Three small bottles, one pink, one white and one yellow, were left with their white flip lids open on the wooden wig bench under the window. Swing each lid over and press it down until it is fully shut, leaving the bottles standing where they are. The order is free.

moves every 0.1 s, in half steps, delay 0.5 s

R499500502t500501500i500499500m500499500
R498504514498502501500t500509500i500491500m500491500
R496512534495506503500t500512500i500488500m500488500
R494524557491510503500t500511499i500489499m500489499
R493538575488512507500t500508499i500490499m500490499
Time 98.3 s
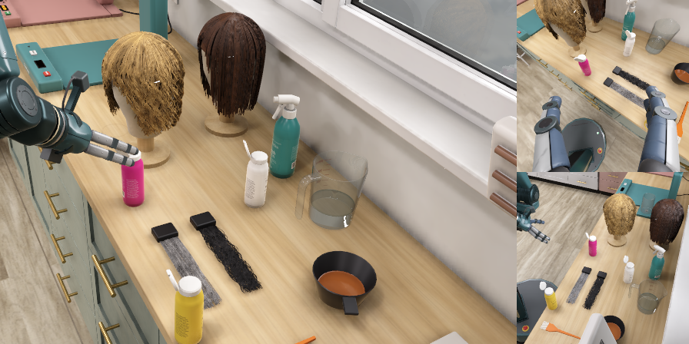C535 R445629447528565571593501463106t500437622i510562623m490562623e404555442

R492548585485514508500t500506500i500489500m500489500e470502560
R494552586485516508500t500506500i500488500m500488500
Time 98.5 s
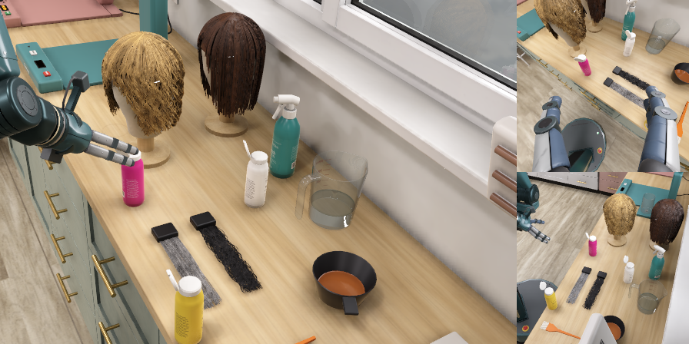C535 R445630449528565570592502462100t500442623i510556624m490556624e404555443

R495552582486516506500t500506500i500495500m500495500
R494552577486516506500t500507500i500495500m500495500
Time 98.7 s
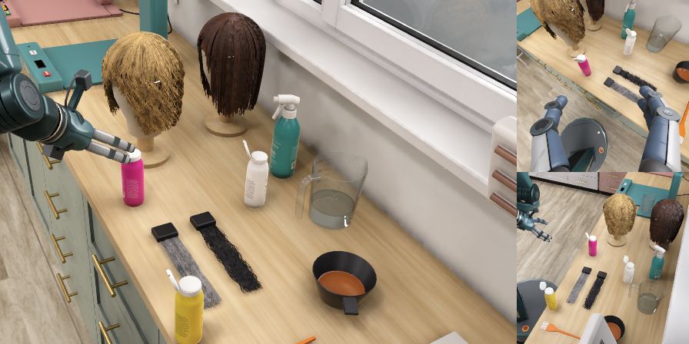C535 R445633456530568567591502458086t500449622i510549623m490549623e401554447

R494554577485516508500t500508500i500496500m500496500
R493554579485514508500t500499500
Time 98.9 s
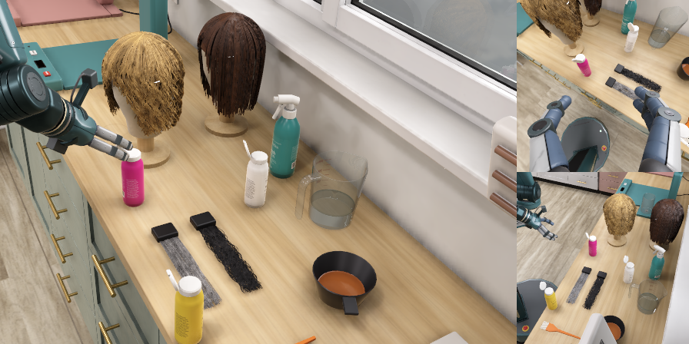C535 R444639465531573561588502453076t500453622i510543623m490543623e399554453

R493546573488514507500t500510500i500489499m500489499
R495532559490512505500t500502500i500499500m500499500
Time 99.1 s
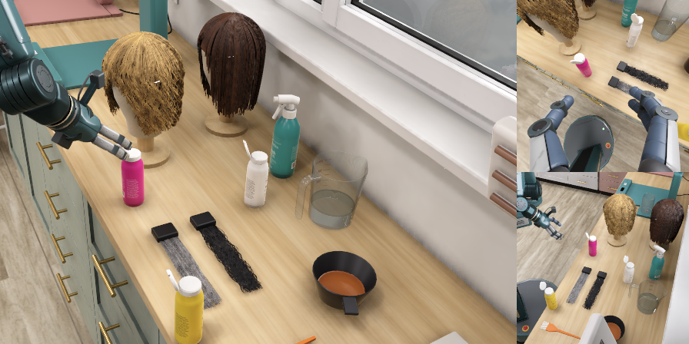C535 R444643471532576557586502449069t500456622i510539623m490539623e397555458

R498518535493508502500t500503500
R500506513
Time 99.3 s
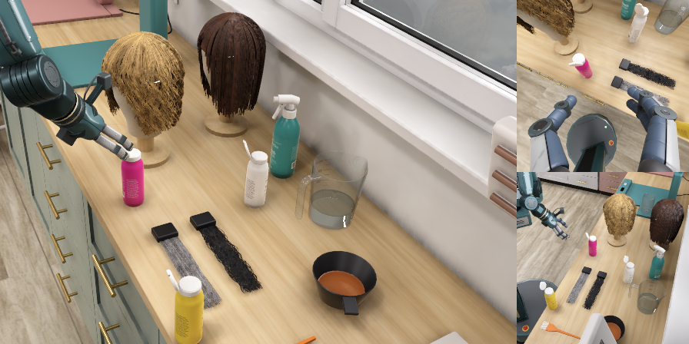C535 R443649480533580551583502444063t500460622i510537623m490537623e396555462

R502500501
hold
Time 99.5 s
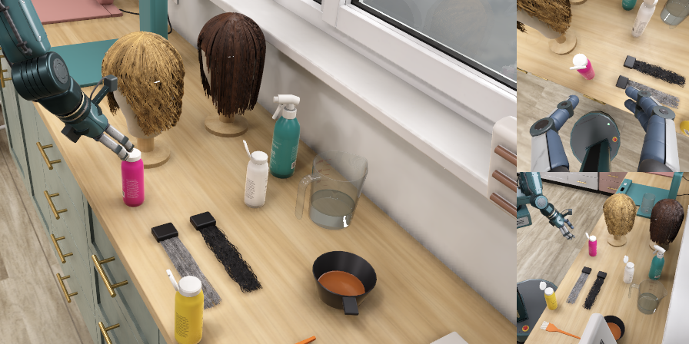C535 R442655488533583545580501440058t500461623i510533623m490533623e397557467

hold
R503512503
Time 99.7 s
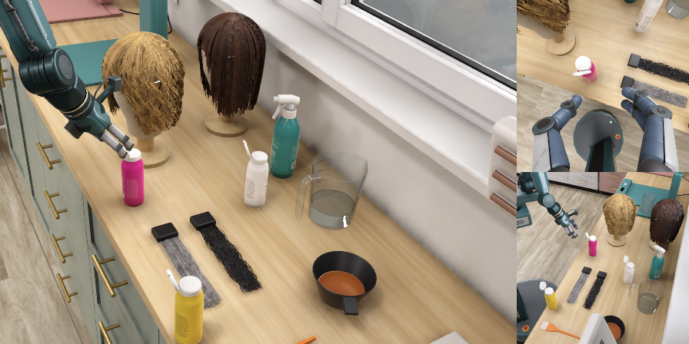C535 R442657493533585541578500438055t500464623i510533623m490533623e397558470

R507534511e521528508
R513552520e527544514
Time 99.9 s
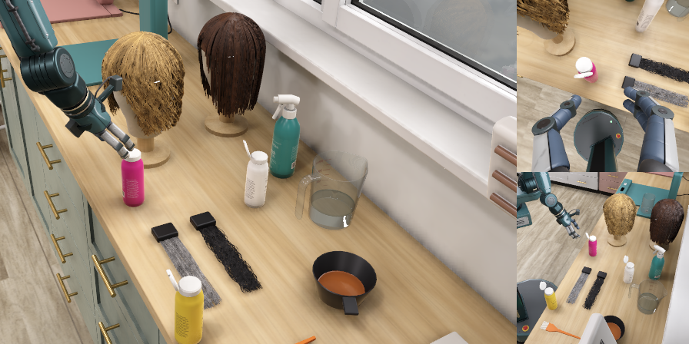C535 R442657493533585541578500437056t500464623i510534623m490534623e397558471

R517558528e530552519
R521542533e524542524
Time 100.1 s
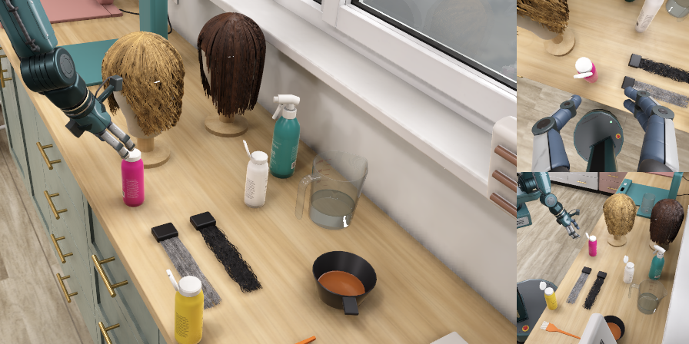C535 R442657493533585541578500437056t500464623i510534623m490534623e397558471

R523512536
R523494534
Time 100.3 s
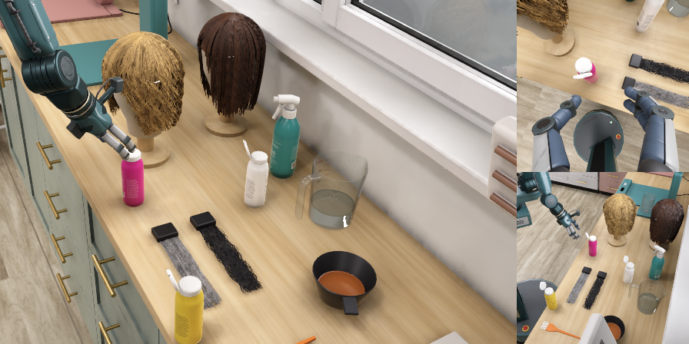C535 R443661494533585542578500437056t500464623i510534623m490534623e399561471

R522494532
R520500531
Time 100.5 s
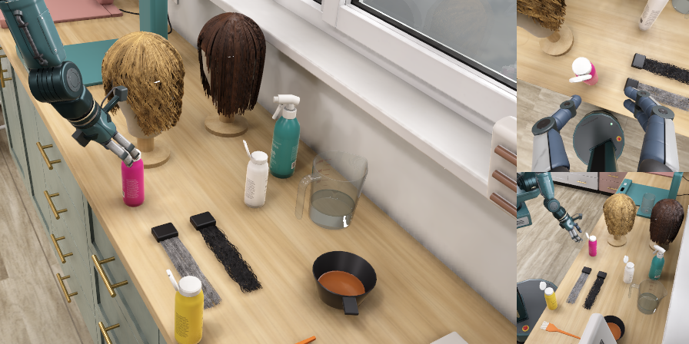C535 R444667497533585542578500438056t500464623i510534623m490534623e402566473

R519508528
R518512524
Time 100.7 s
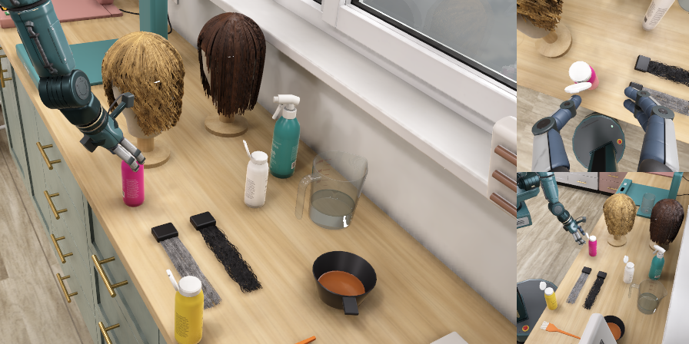C535 R447669501533585542578500438056t500464623i510534623m490534623e404569476

R515512519
R511514514
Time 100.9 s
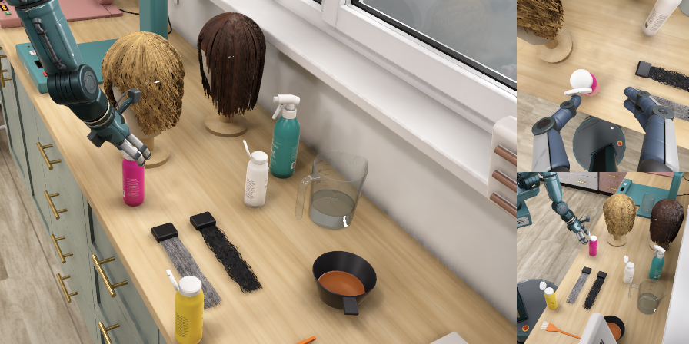C535 R449668506533585541578500438056t500464623i510534623m490534623e405569478

R505518506
R500522500
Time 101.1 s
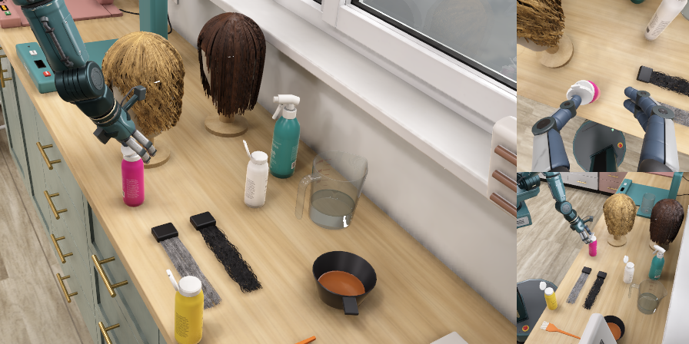C535 R451669508533585541578500438056t500464623i510534623m490534623e406570480

R501524498t500501500
R502522501
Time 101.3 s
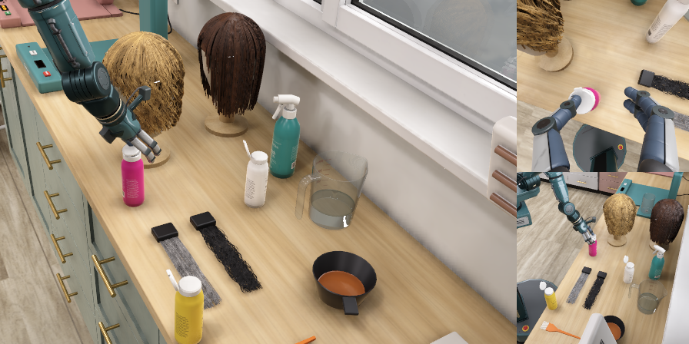C535 R453671511533585541578500437056t500464622i510534623m490534623e407572482

hold
hold
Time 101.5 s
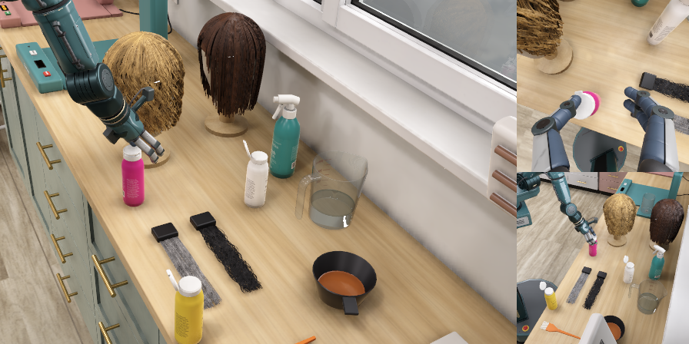C535 R453672511533584542578500437057t500463622i510534623m490534623e408573482

R502516501t500501502
R502502501
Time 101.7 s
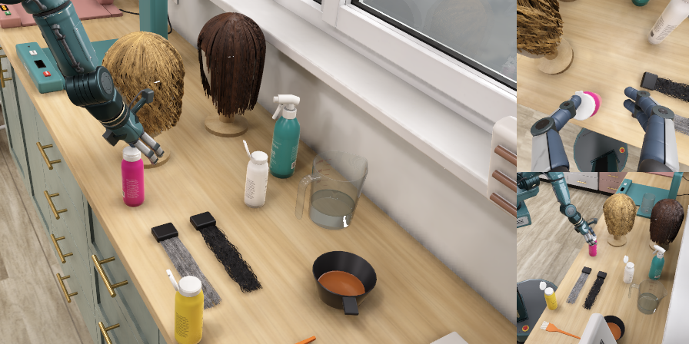C535 R453672511533584544578502437056t500464621i510534623m490534623e409574482

R506482502
R524458503495500494500
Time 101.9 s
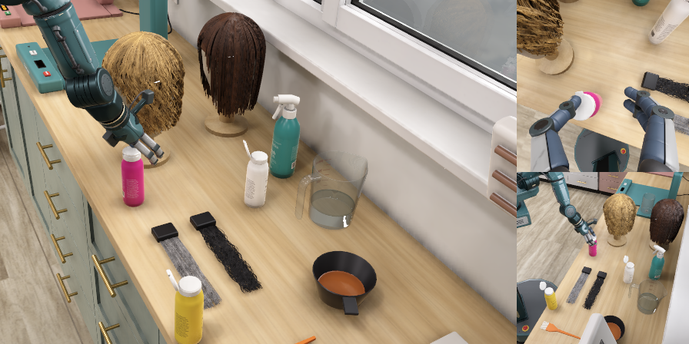C535 R453673511533584544578503437056t500464621i510534623m490534623e409574482

R546440499499504496500
R573444494504508495500
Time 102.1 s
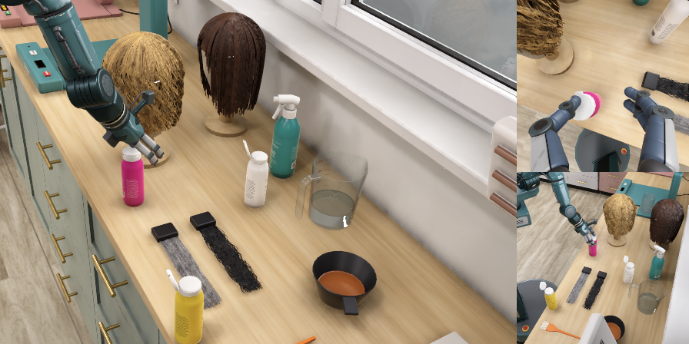C535 R453673511532584544578503437056t500464621i510534623m490534623e409574482

R596454493506510493500t500500499
R609468497506510493500
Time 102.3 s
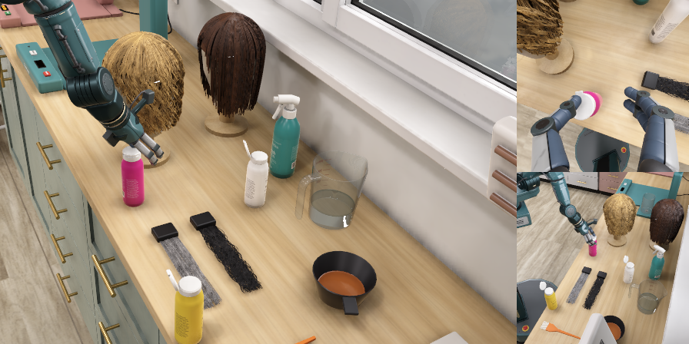C535 R453671511532585543578502437056t500465623i510534623m490534623e409573482

R613482498506510495500
R614494496506510493500t500499500
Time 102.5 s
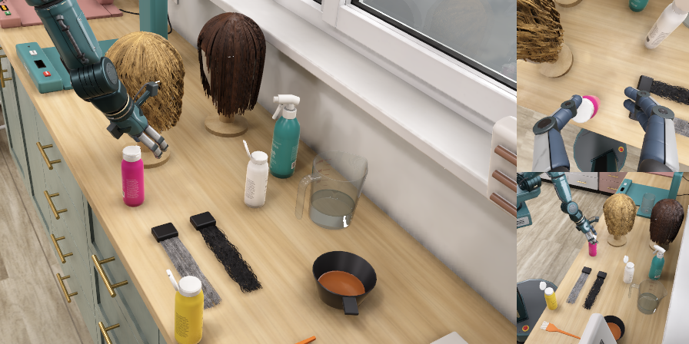C535 R460664512535584542577500436055t500465623i510534623m490534623e409569481

R609504497506510493500
R590510497506508493500
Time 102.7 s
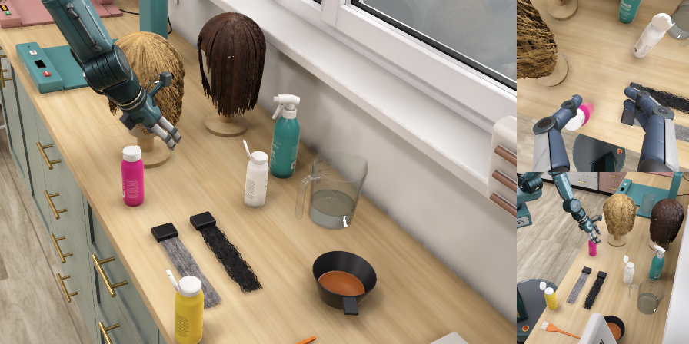C535 R468660511538583542575500434055t500465623i510534623m490534623e413568480

R566512496506506495500
R534508498503504497500
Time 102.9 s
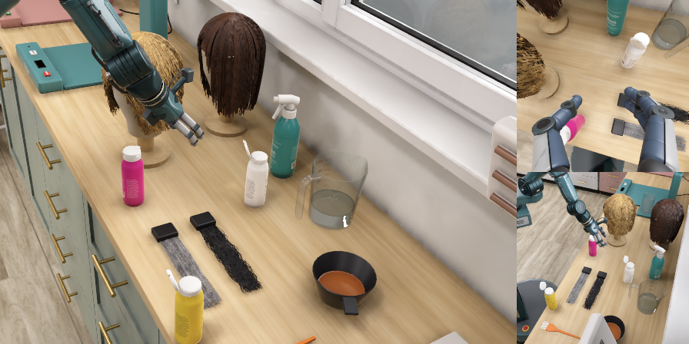C535 R480658512540581542572500431055t500465622i510534623m490534623e420569479

hold
hold
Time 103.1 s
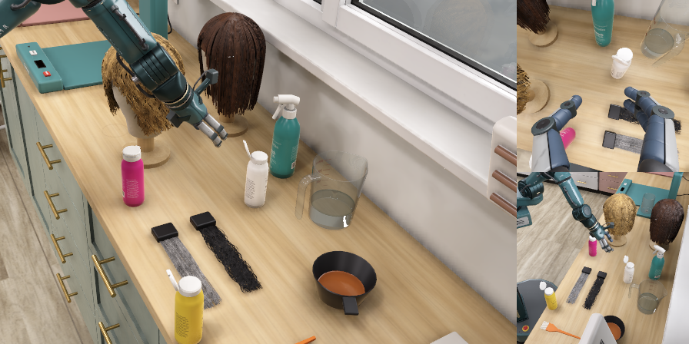C535 R492659512543580542570500428056t500464622i510534623m490534623e427573477

hold
hold
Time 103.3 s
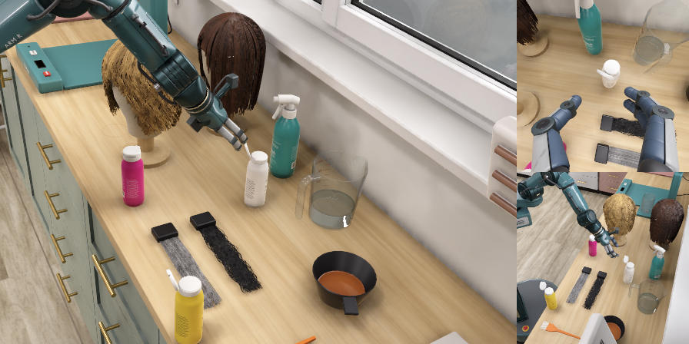C535 R501661511546578543568500427056t500464622i510534623m490534623e433577477

hold
hold
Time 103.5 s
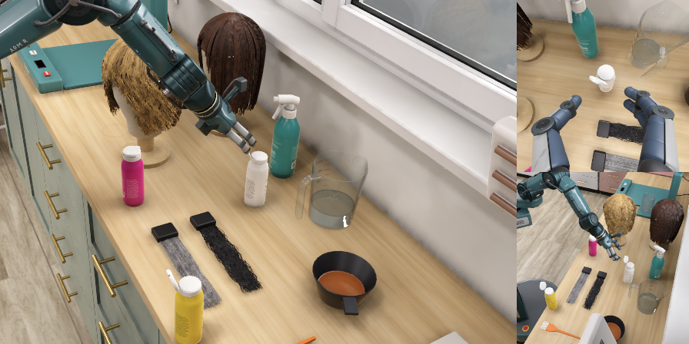C535 R501661511546578542568500426056t500464622i510534623m490534623e433578477

R497496497
hold
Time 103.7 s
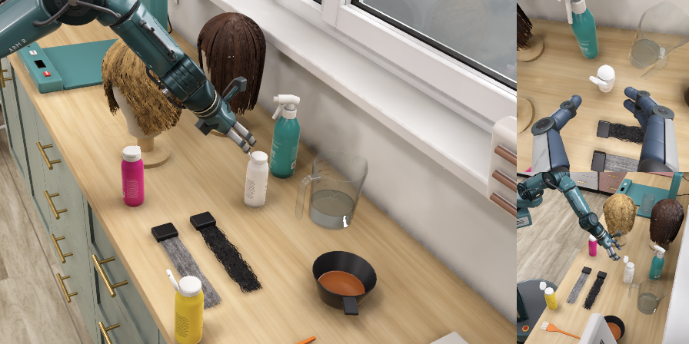C535 R501661511546578542567500426056t500464622i510534623m490534623e433578477

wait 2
R506514500
R515530500
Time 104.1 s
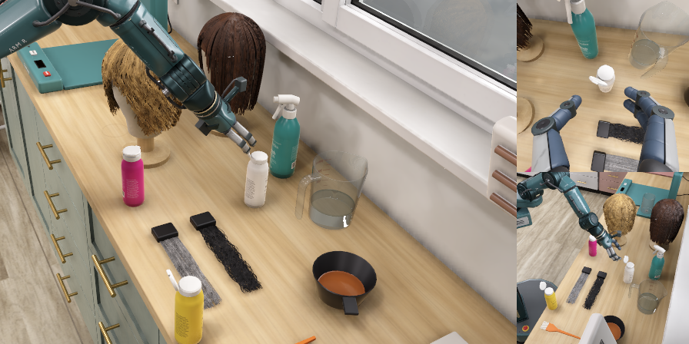C535 R501661511546578542567500426056t500464622i510534623m490534623e433578477

R525540501
R531536501
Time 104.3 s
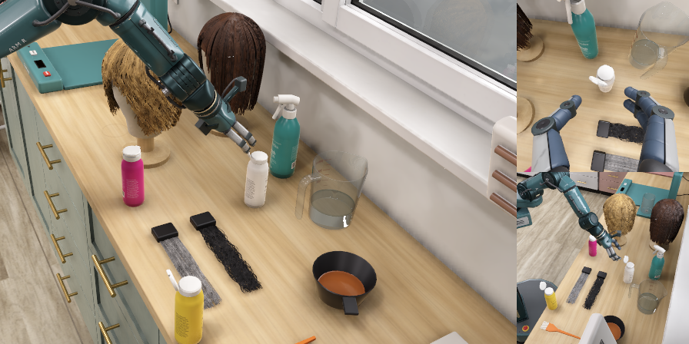C535 R501661511546578542567500426056t500464622i510534623m490534623e433578476

R537518503
R541498504
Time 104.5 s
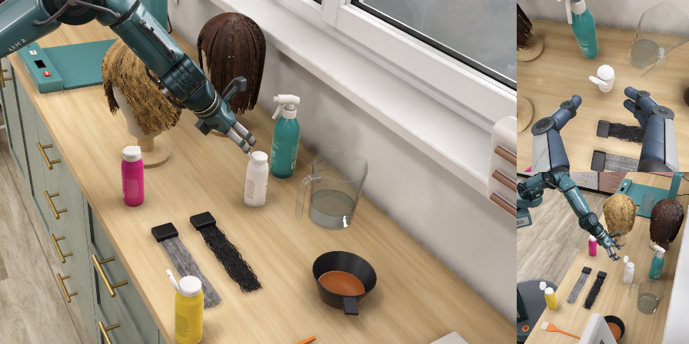C535 R502662511546578542567500426056t500464622i510534623m490534623e434579477

R540490506
R536494506
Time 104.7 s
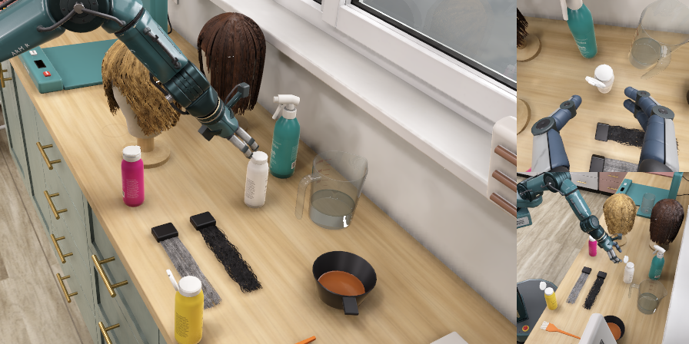C535 R504666511546578542567500426056t500464622i510534623m490534623e437583477

R533502508
R529508507
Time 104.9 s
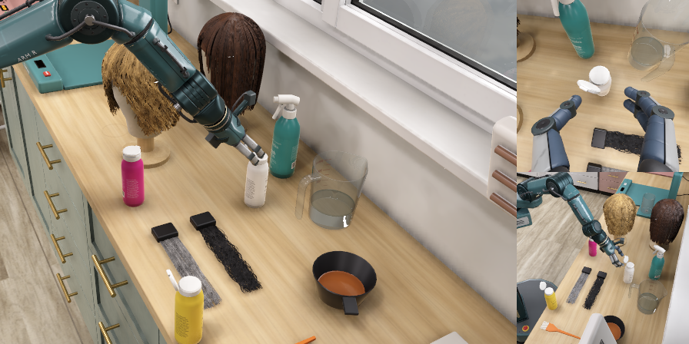C535 R510669512546578542568500426056t500464622i510534623m490534623e440586476

R526512505
R522512502
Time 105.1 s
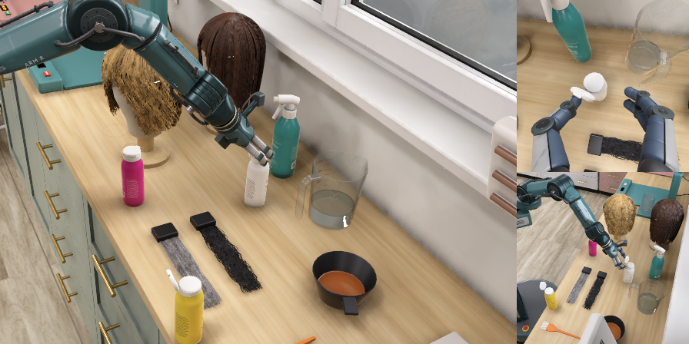C535 R514668513546578542567500426056t500464622i510534623m490534623e443588475

R515514500
R504518499
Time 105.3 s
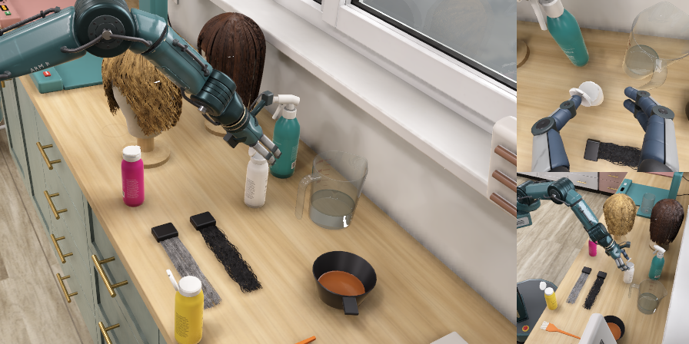C535 R517668513546578542568500426056t500464622i510534623m490534623e445591475

R498524499
R496530499t500501500
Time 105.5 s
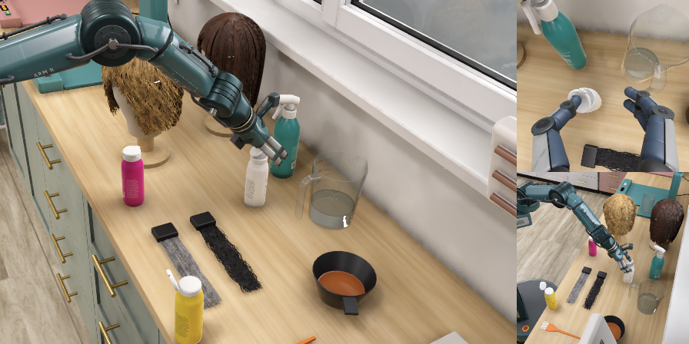C535 R520670514546578542568500426056t500464622i510534623m490534623e447595475

R498528499
R498528501t500502501
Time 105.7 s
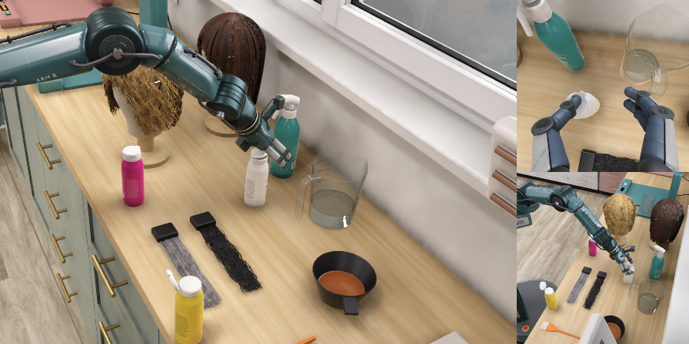C535 R522672514546578543567500426057t500464622i510534623m490534623e448598474

hold
hold
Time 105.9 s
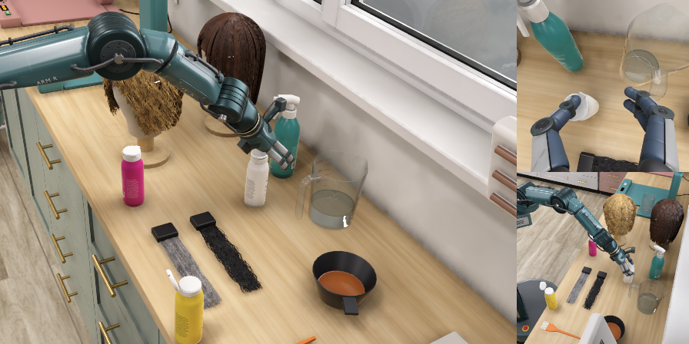C535 R522672514547577543567501426057t500463622i510534623m490534623e449600474

R498504501t500503502
R494482498
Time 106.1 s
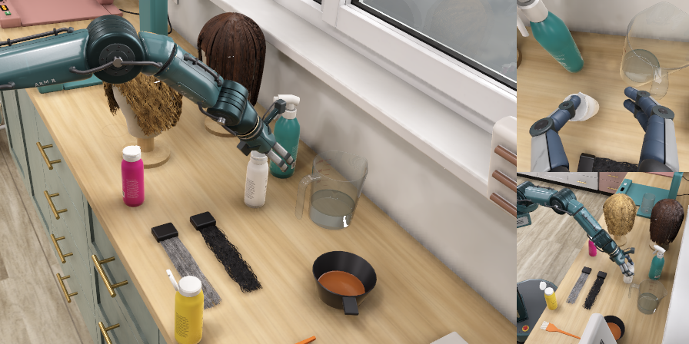C535 R522673514547577544567502426057t500463621i510534623m490534623e449601474

R486458483494504498500
R472436460496510499500
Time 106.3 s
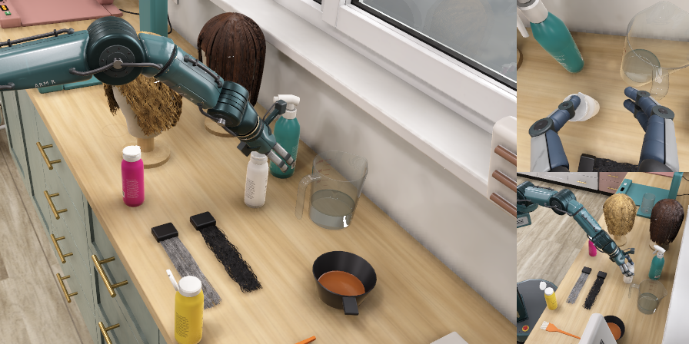C535 R522673514547576545567503426057t500463621i510534623m490534623e449601474

R454434436498514499500t500499499
R443442418498518501500
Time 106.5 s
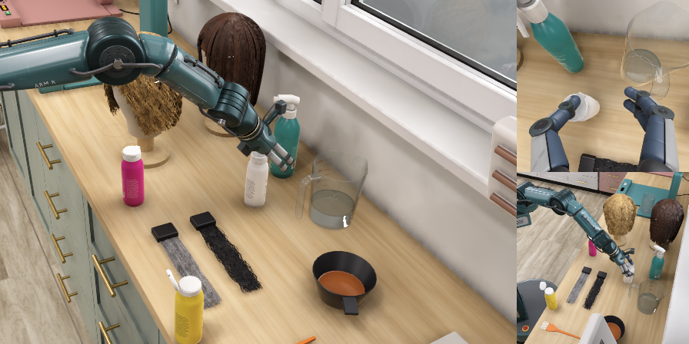C535 R522672514546577544567502426056t500464623i510534623m490534623e449600474

R439456409497520503500
R438468407499520504500
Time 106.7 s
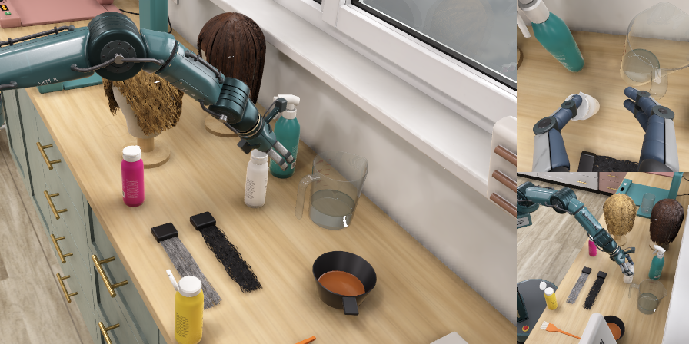C535 R521667512547578542566501425054t500466623i510534623m490534623e448595474

R437478404499522502500
R435482402498522501500
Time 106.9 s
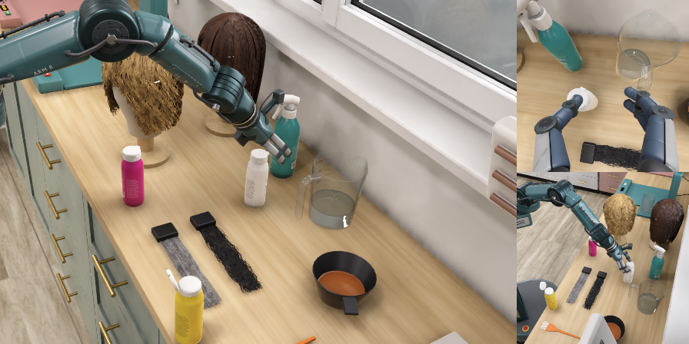C535 R516661505549578539561501421055t500465623i510534623m490534623e444585471

R435488402497522503500
R435492402499522504500
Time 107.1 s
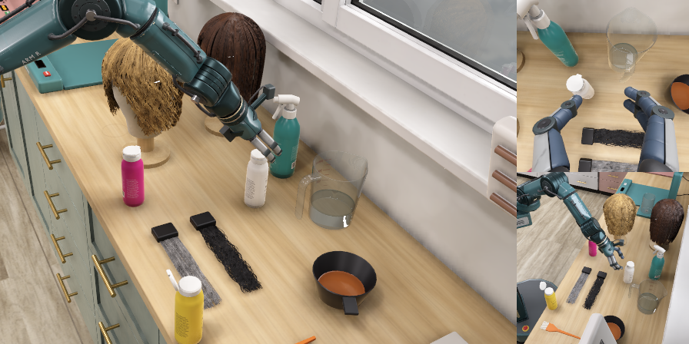C535 R512657498551579535557500418055t500465622i510534623m490534623e438577468

R437496402499520504500
R437500402499520504500
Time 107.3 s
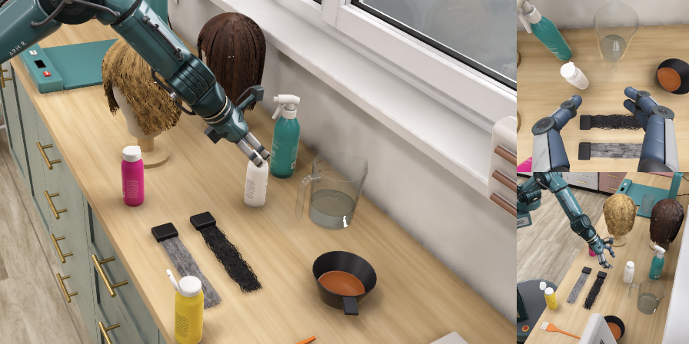C535 R506654487553579531550501413055t500465622i510534623m490534623e433571465

R437504402499522504500e468484466
R437508402499522502500e471486464
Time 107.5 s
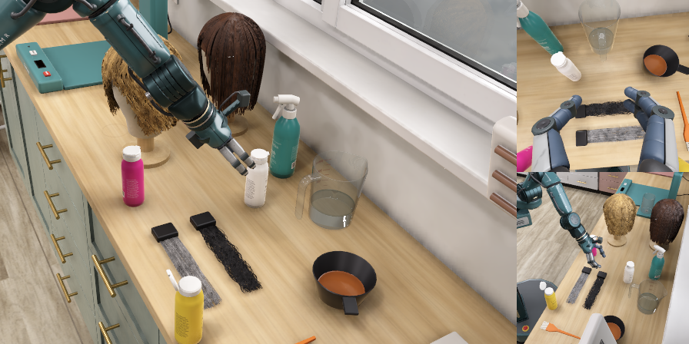C535 R499653477555580526543500410056t500465622i510534623m490534623e427567462

R437512402499522502500
R438514405499520504500
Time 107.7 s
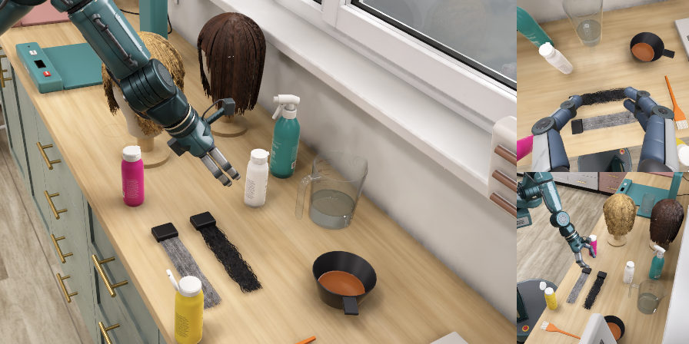C535 R491652464556580521534501406056t500465622i510534623m490534623e422565459

R440520405497522503500
R441526410497522503500
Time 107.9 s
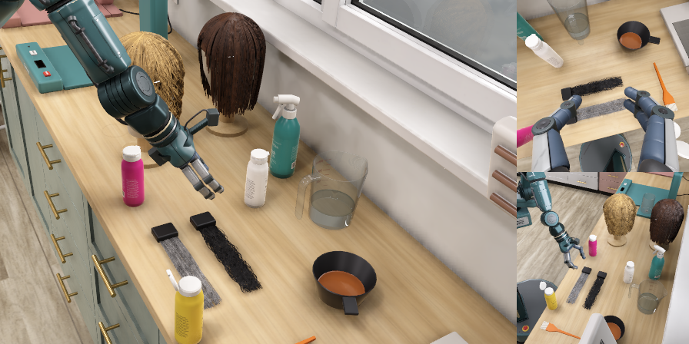C535 R485653454557581516527501404056t500465622i510534623m490534623e418563456

R451526425499518504500
R464522446499512502500
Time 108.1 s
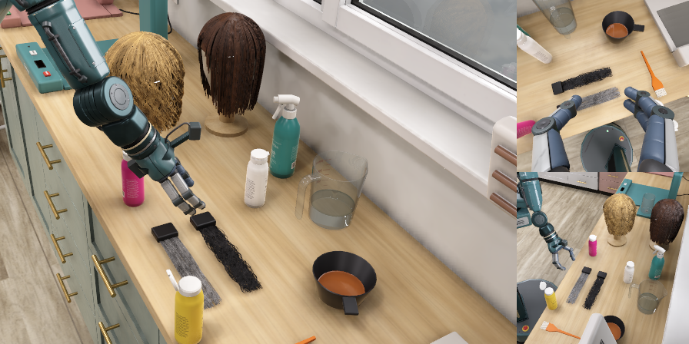C535 R478654443557581512519501402056t500465622i510534623m490534623e415562452

R481514472
R492504491
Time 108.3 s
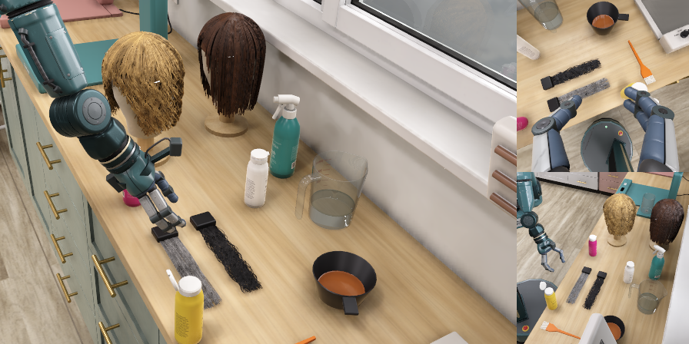C535 R472657433557582507511500401056t500465622i510534623m490534623e413562448

R498500499499502502500
hold
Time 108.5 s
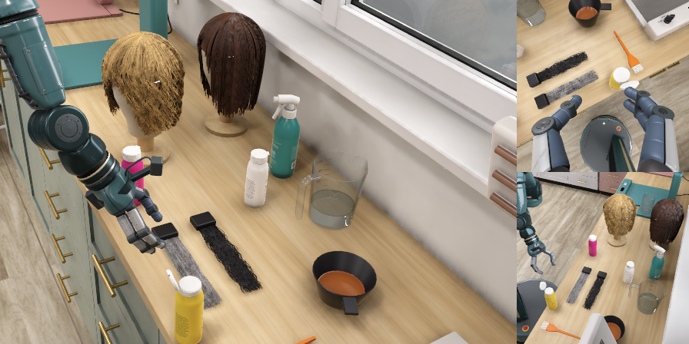C535 R467659426557582503505501400056t500465622i510534623m490534623e412563444

hold
hold
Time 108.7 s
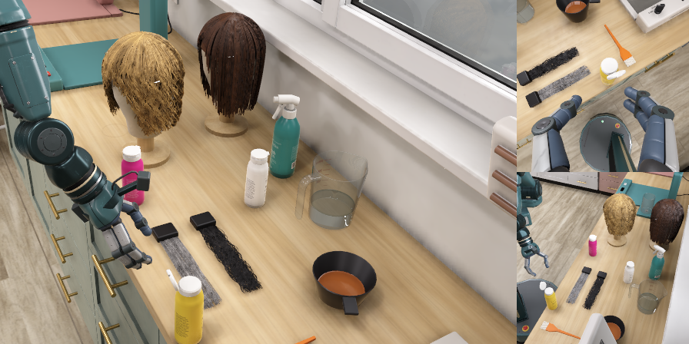C535 R466660423557582503504500400056t500465622i510534623m490534623e412564442

hold
R499498502
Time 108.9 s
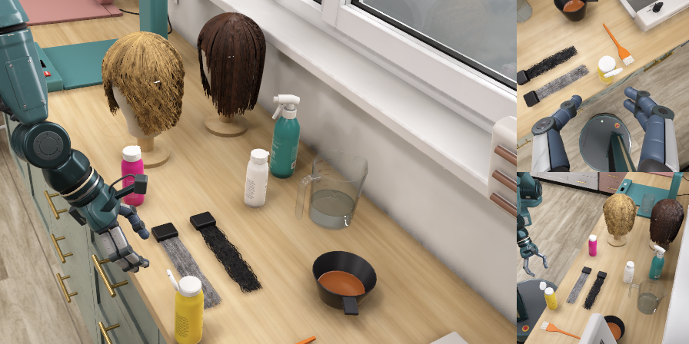C535 R466660423556583502503500400056t500465622i510534623m490534623e412564442

R501500504
hold
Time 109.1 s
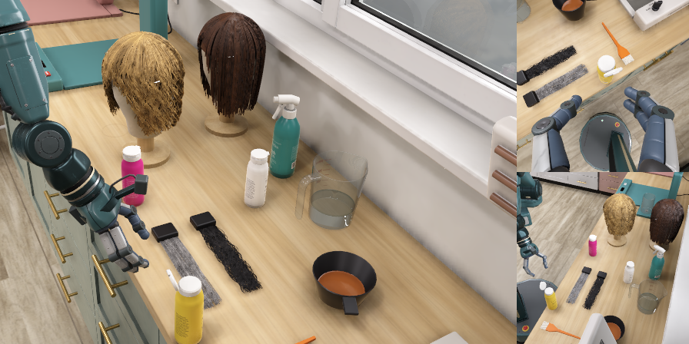C535 R466660423556583502503500400056t500465622i510534623m490534623e412564442

hold
R498498499
hold
R502508501
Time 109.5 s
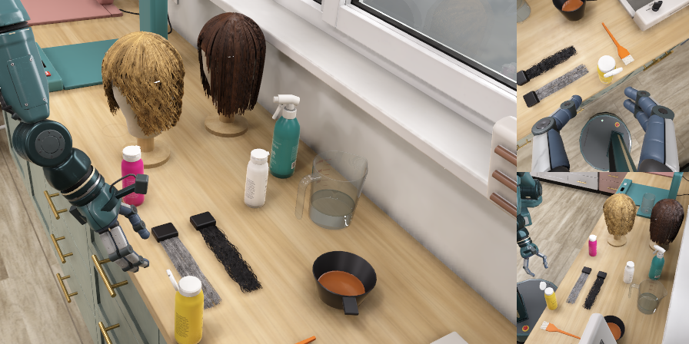C535 R466660424556583502503500400056t500465622i510534623m490534623e412564442

R510526503
R517540505
R523546507
R530534511
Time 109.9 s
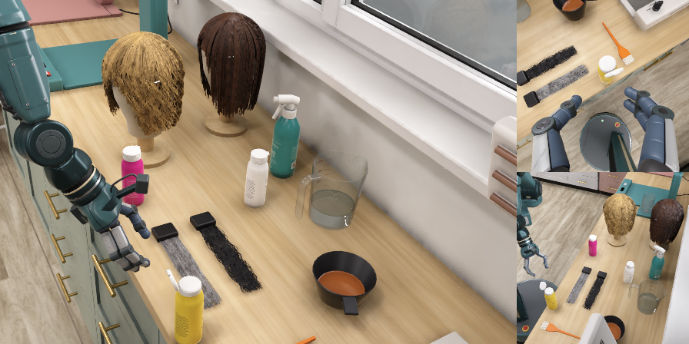C535 R466660424556583502503500400056t500465622i510534623m490534623e412564442

R535512517
R539494518
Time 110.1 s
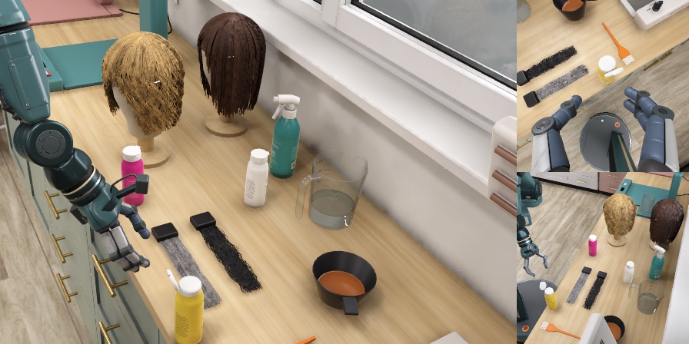C535 R467663424556583502503500400056t500465622i510534623m490534623e413566441

R539490516
R541494516
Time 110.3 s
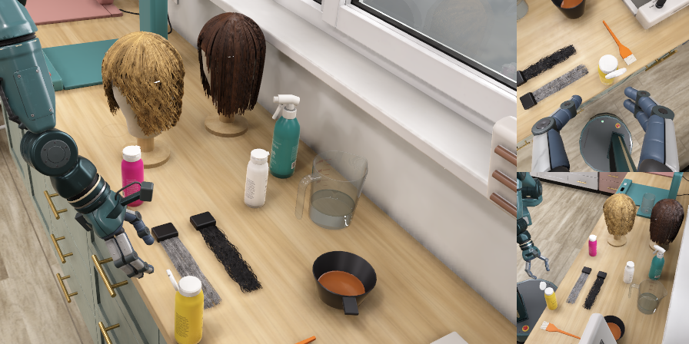C535 R469667424556583502503500400056t500465622i510534623m490534623e416570440

R544498515
R544502513
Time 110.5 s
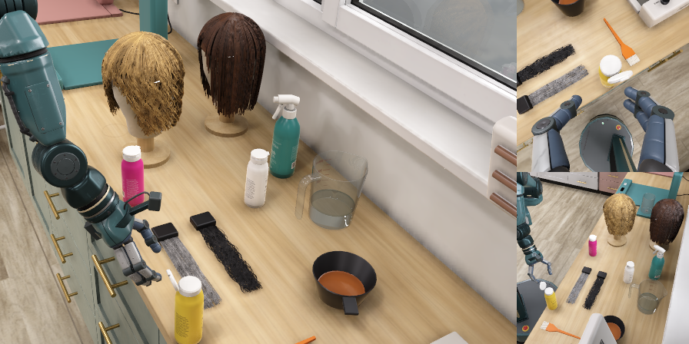C535 R472670426556583502503500400056t500465622i510534623m490534623e419572441

R538502511
R529506508
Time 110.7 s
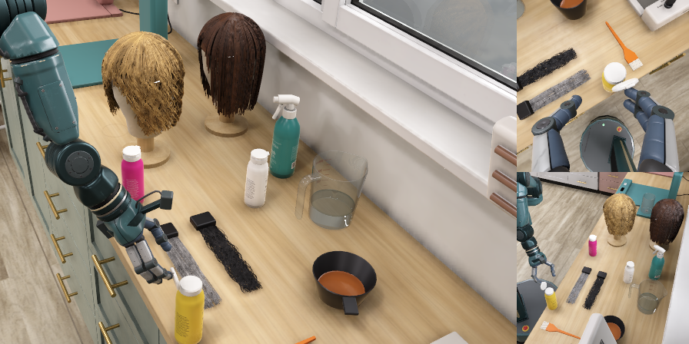C535 R476669428556583502503500400056t500465622i510535623m490534623e421572443

R513514504
R502520501
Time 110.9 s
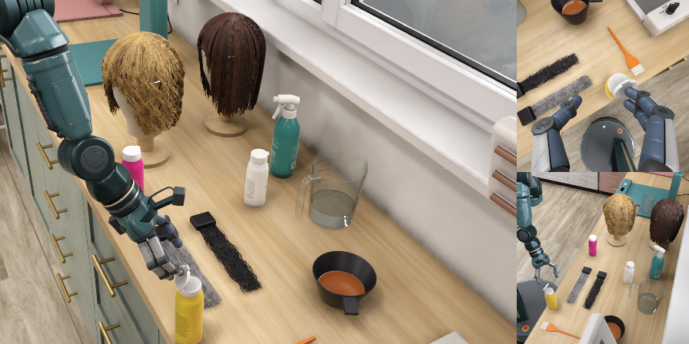C535 R482669430556583502503500400056t500465622i510535623m490534623e424573444

R498522501
R498522501
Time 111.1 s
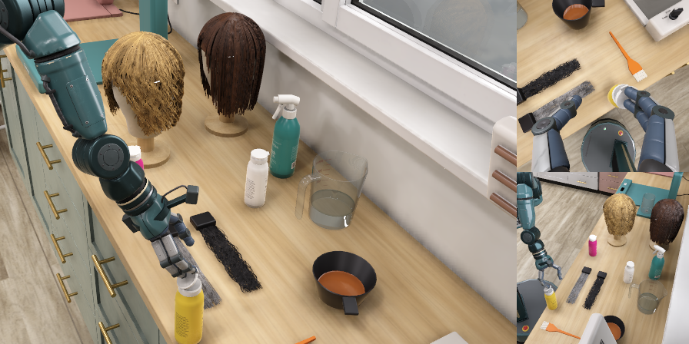C535 R487669431556583502503500400056t500465622i510535623m490535623e426574444

R499520502502500501500m500501502
hold
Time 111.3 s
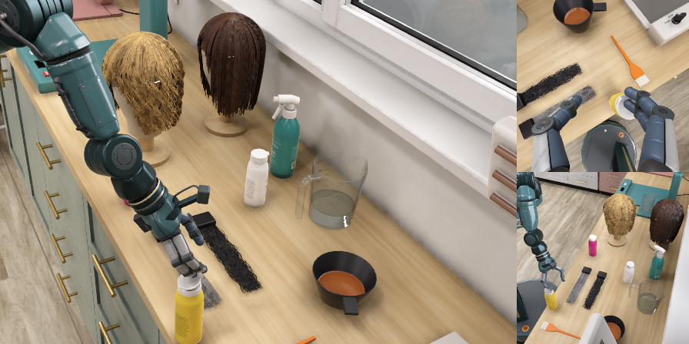C535 R489670431556583502503500400056t500465622i510535623m490535623e428576445

Rm500501503
hold
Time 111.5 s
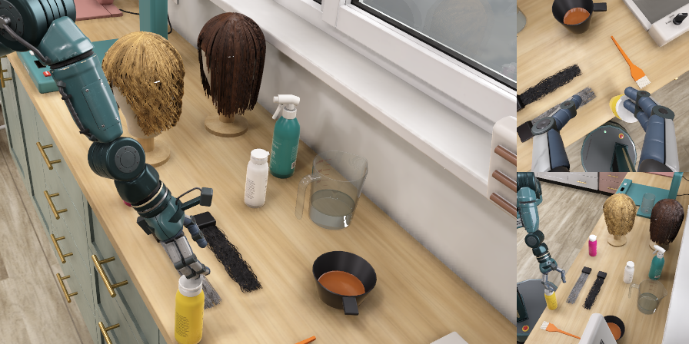C535 R489671431556583501503499400055t500465622i510535623m490534622e428577445

R500510500
R500492500m500501503
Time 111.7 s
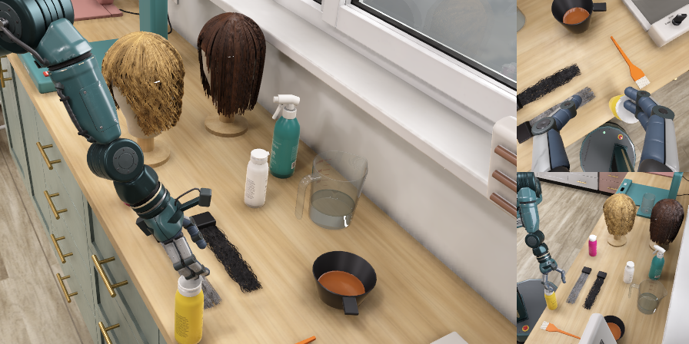C535 R489671431557582500504498400055t500465622i510535623m490534621e427577445

R492470500t500492500i500508500m500510503
R475444499t500483500i500517500m500518500
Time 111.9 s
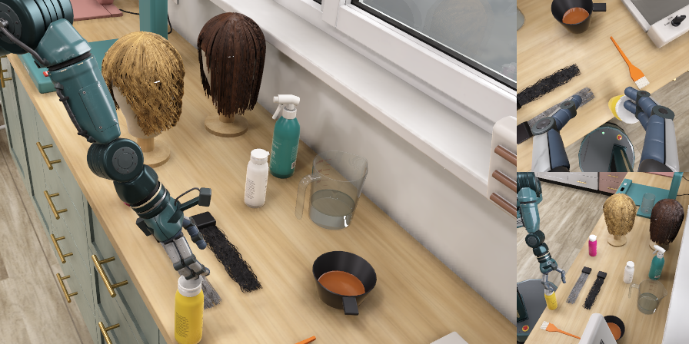C535 R489671431557582500504497400056t500465622i510535623m490535621e427578446

R451428498t500476500i500523500m500522499
R428426497t500479499i500517500
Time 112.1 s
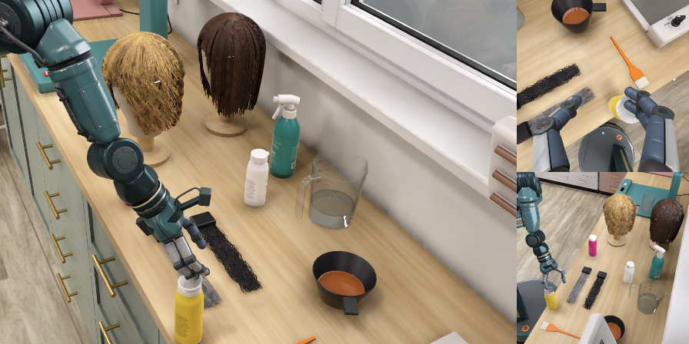C535 R488671432557582500503497400056t500465622i510535623m490535622e427577446

R423436498t500487499i500511500m500512499
R432452499i500506499m500506499
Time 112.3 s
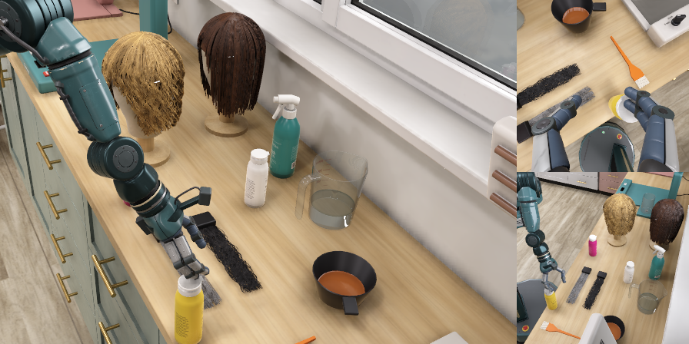C535 R488669432556583501503499400060t500463622i510536623m490538625e426574445

R454472499
R479490500i500502500
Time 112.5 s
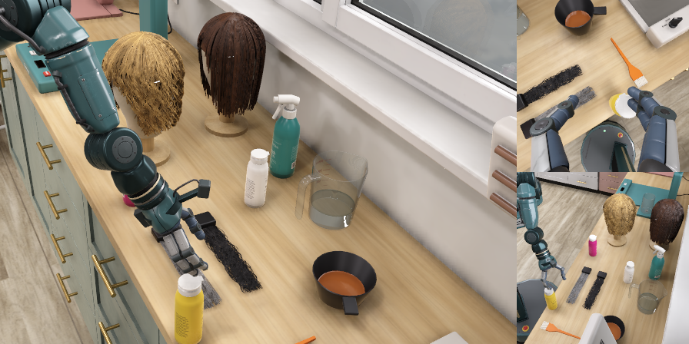C535 R484661431556583501503499400087t500449623i510550624m490551625e422568446

hold
hold
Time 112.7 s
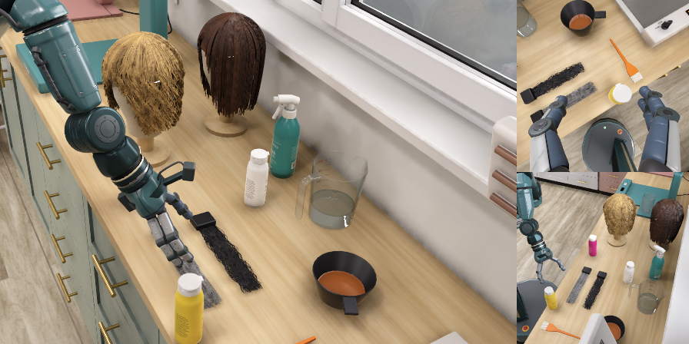C535 R478655431557582501503500400105t500439622i510558624m490558624e414561448

hold
hold
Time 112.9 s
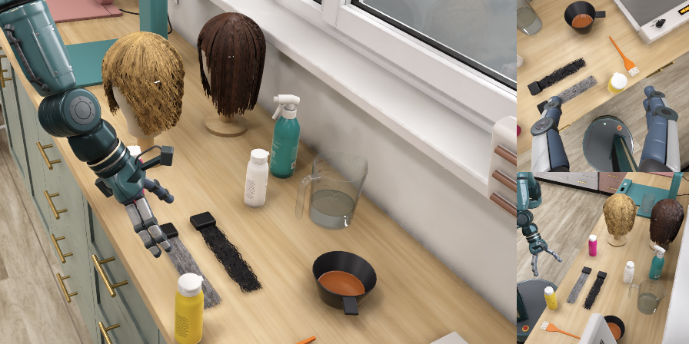C535 R470650431557582502503500400106t500436622i510562623m490563623e409558449

hold
hold
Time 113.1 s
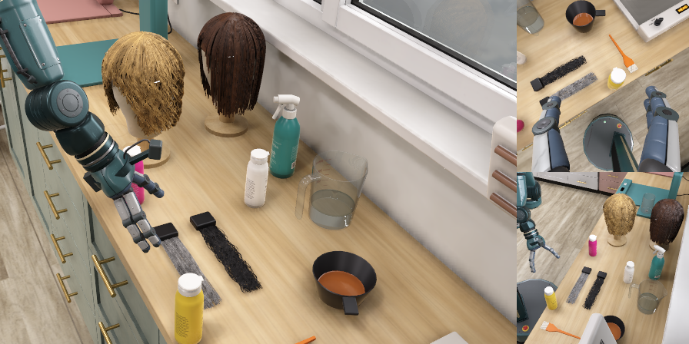C535 R470650431557582502503500400106t500436622i510563623m490563623e409558449

hold
hold
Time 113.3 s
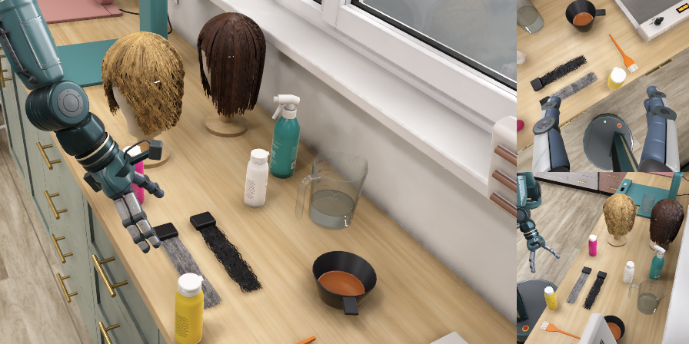C535 R470650431556583502503500400106t500436622i510563623m490563623e409558449

hold
hold
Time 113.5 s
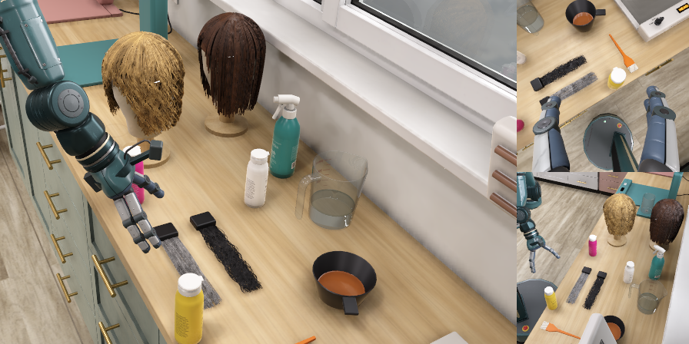C535 R470650431556583502503500400106t500436622i510563623m490563623e409558449

hold
hold
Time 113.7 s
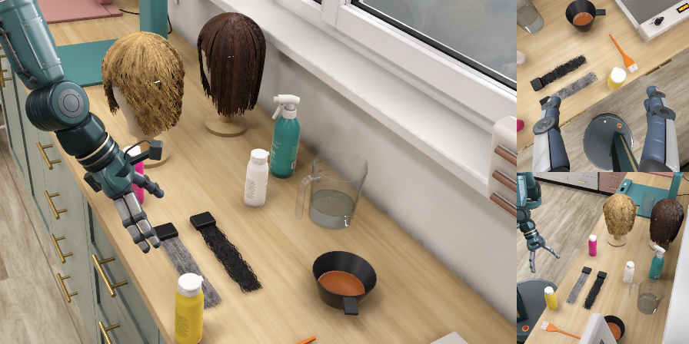C535 R470650431556583502503500400106t500436622i510563623m490563623e409558449

hold
hold
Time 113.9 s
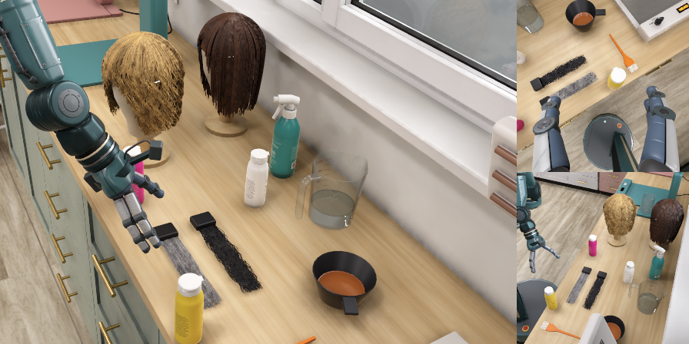C535 R470650431556583502503500400106t500436622i510563623m490563623e409558449

done
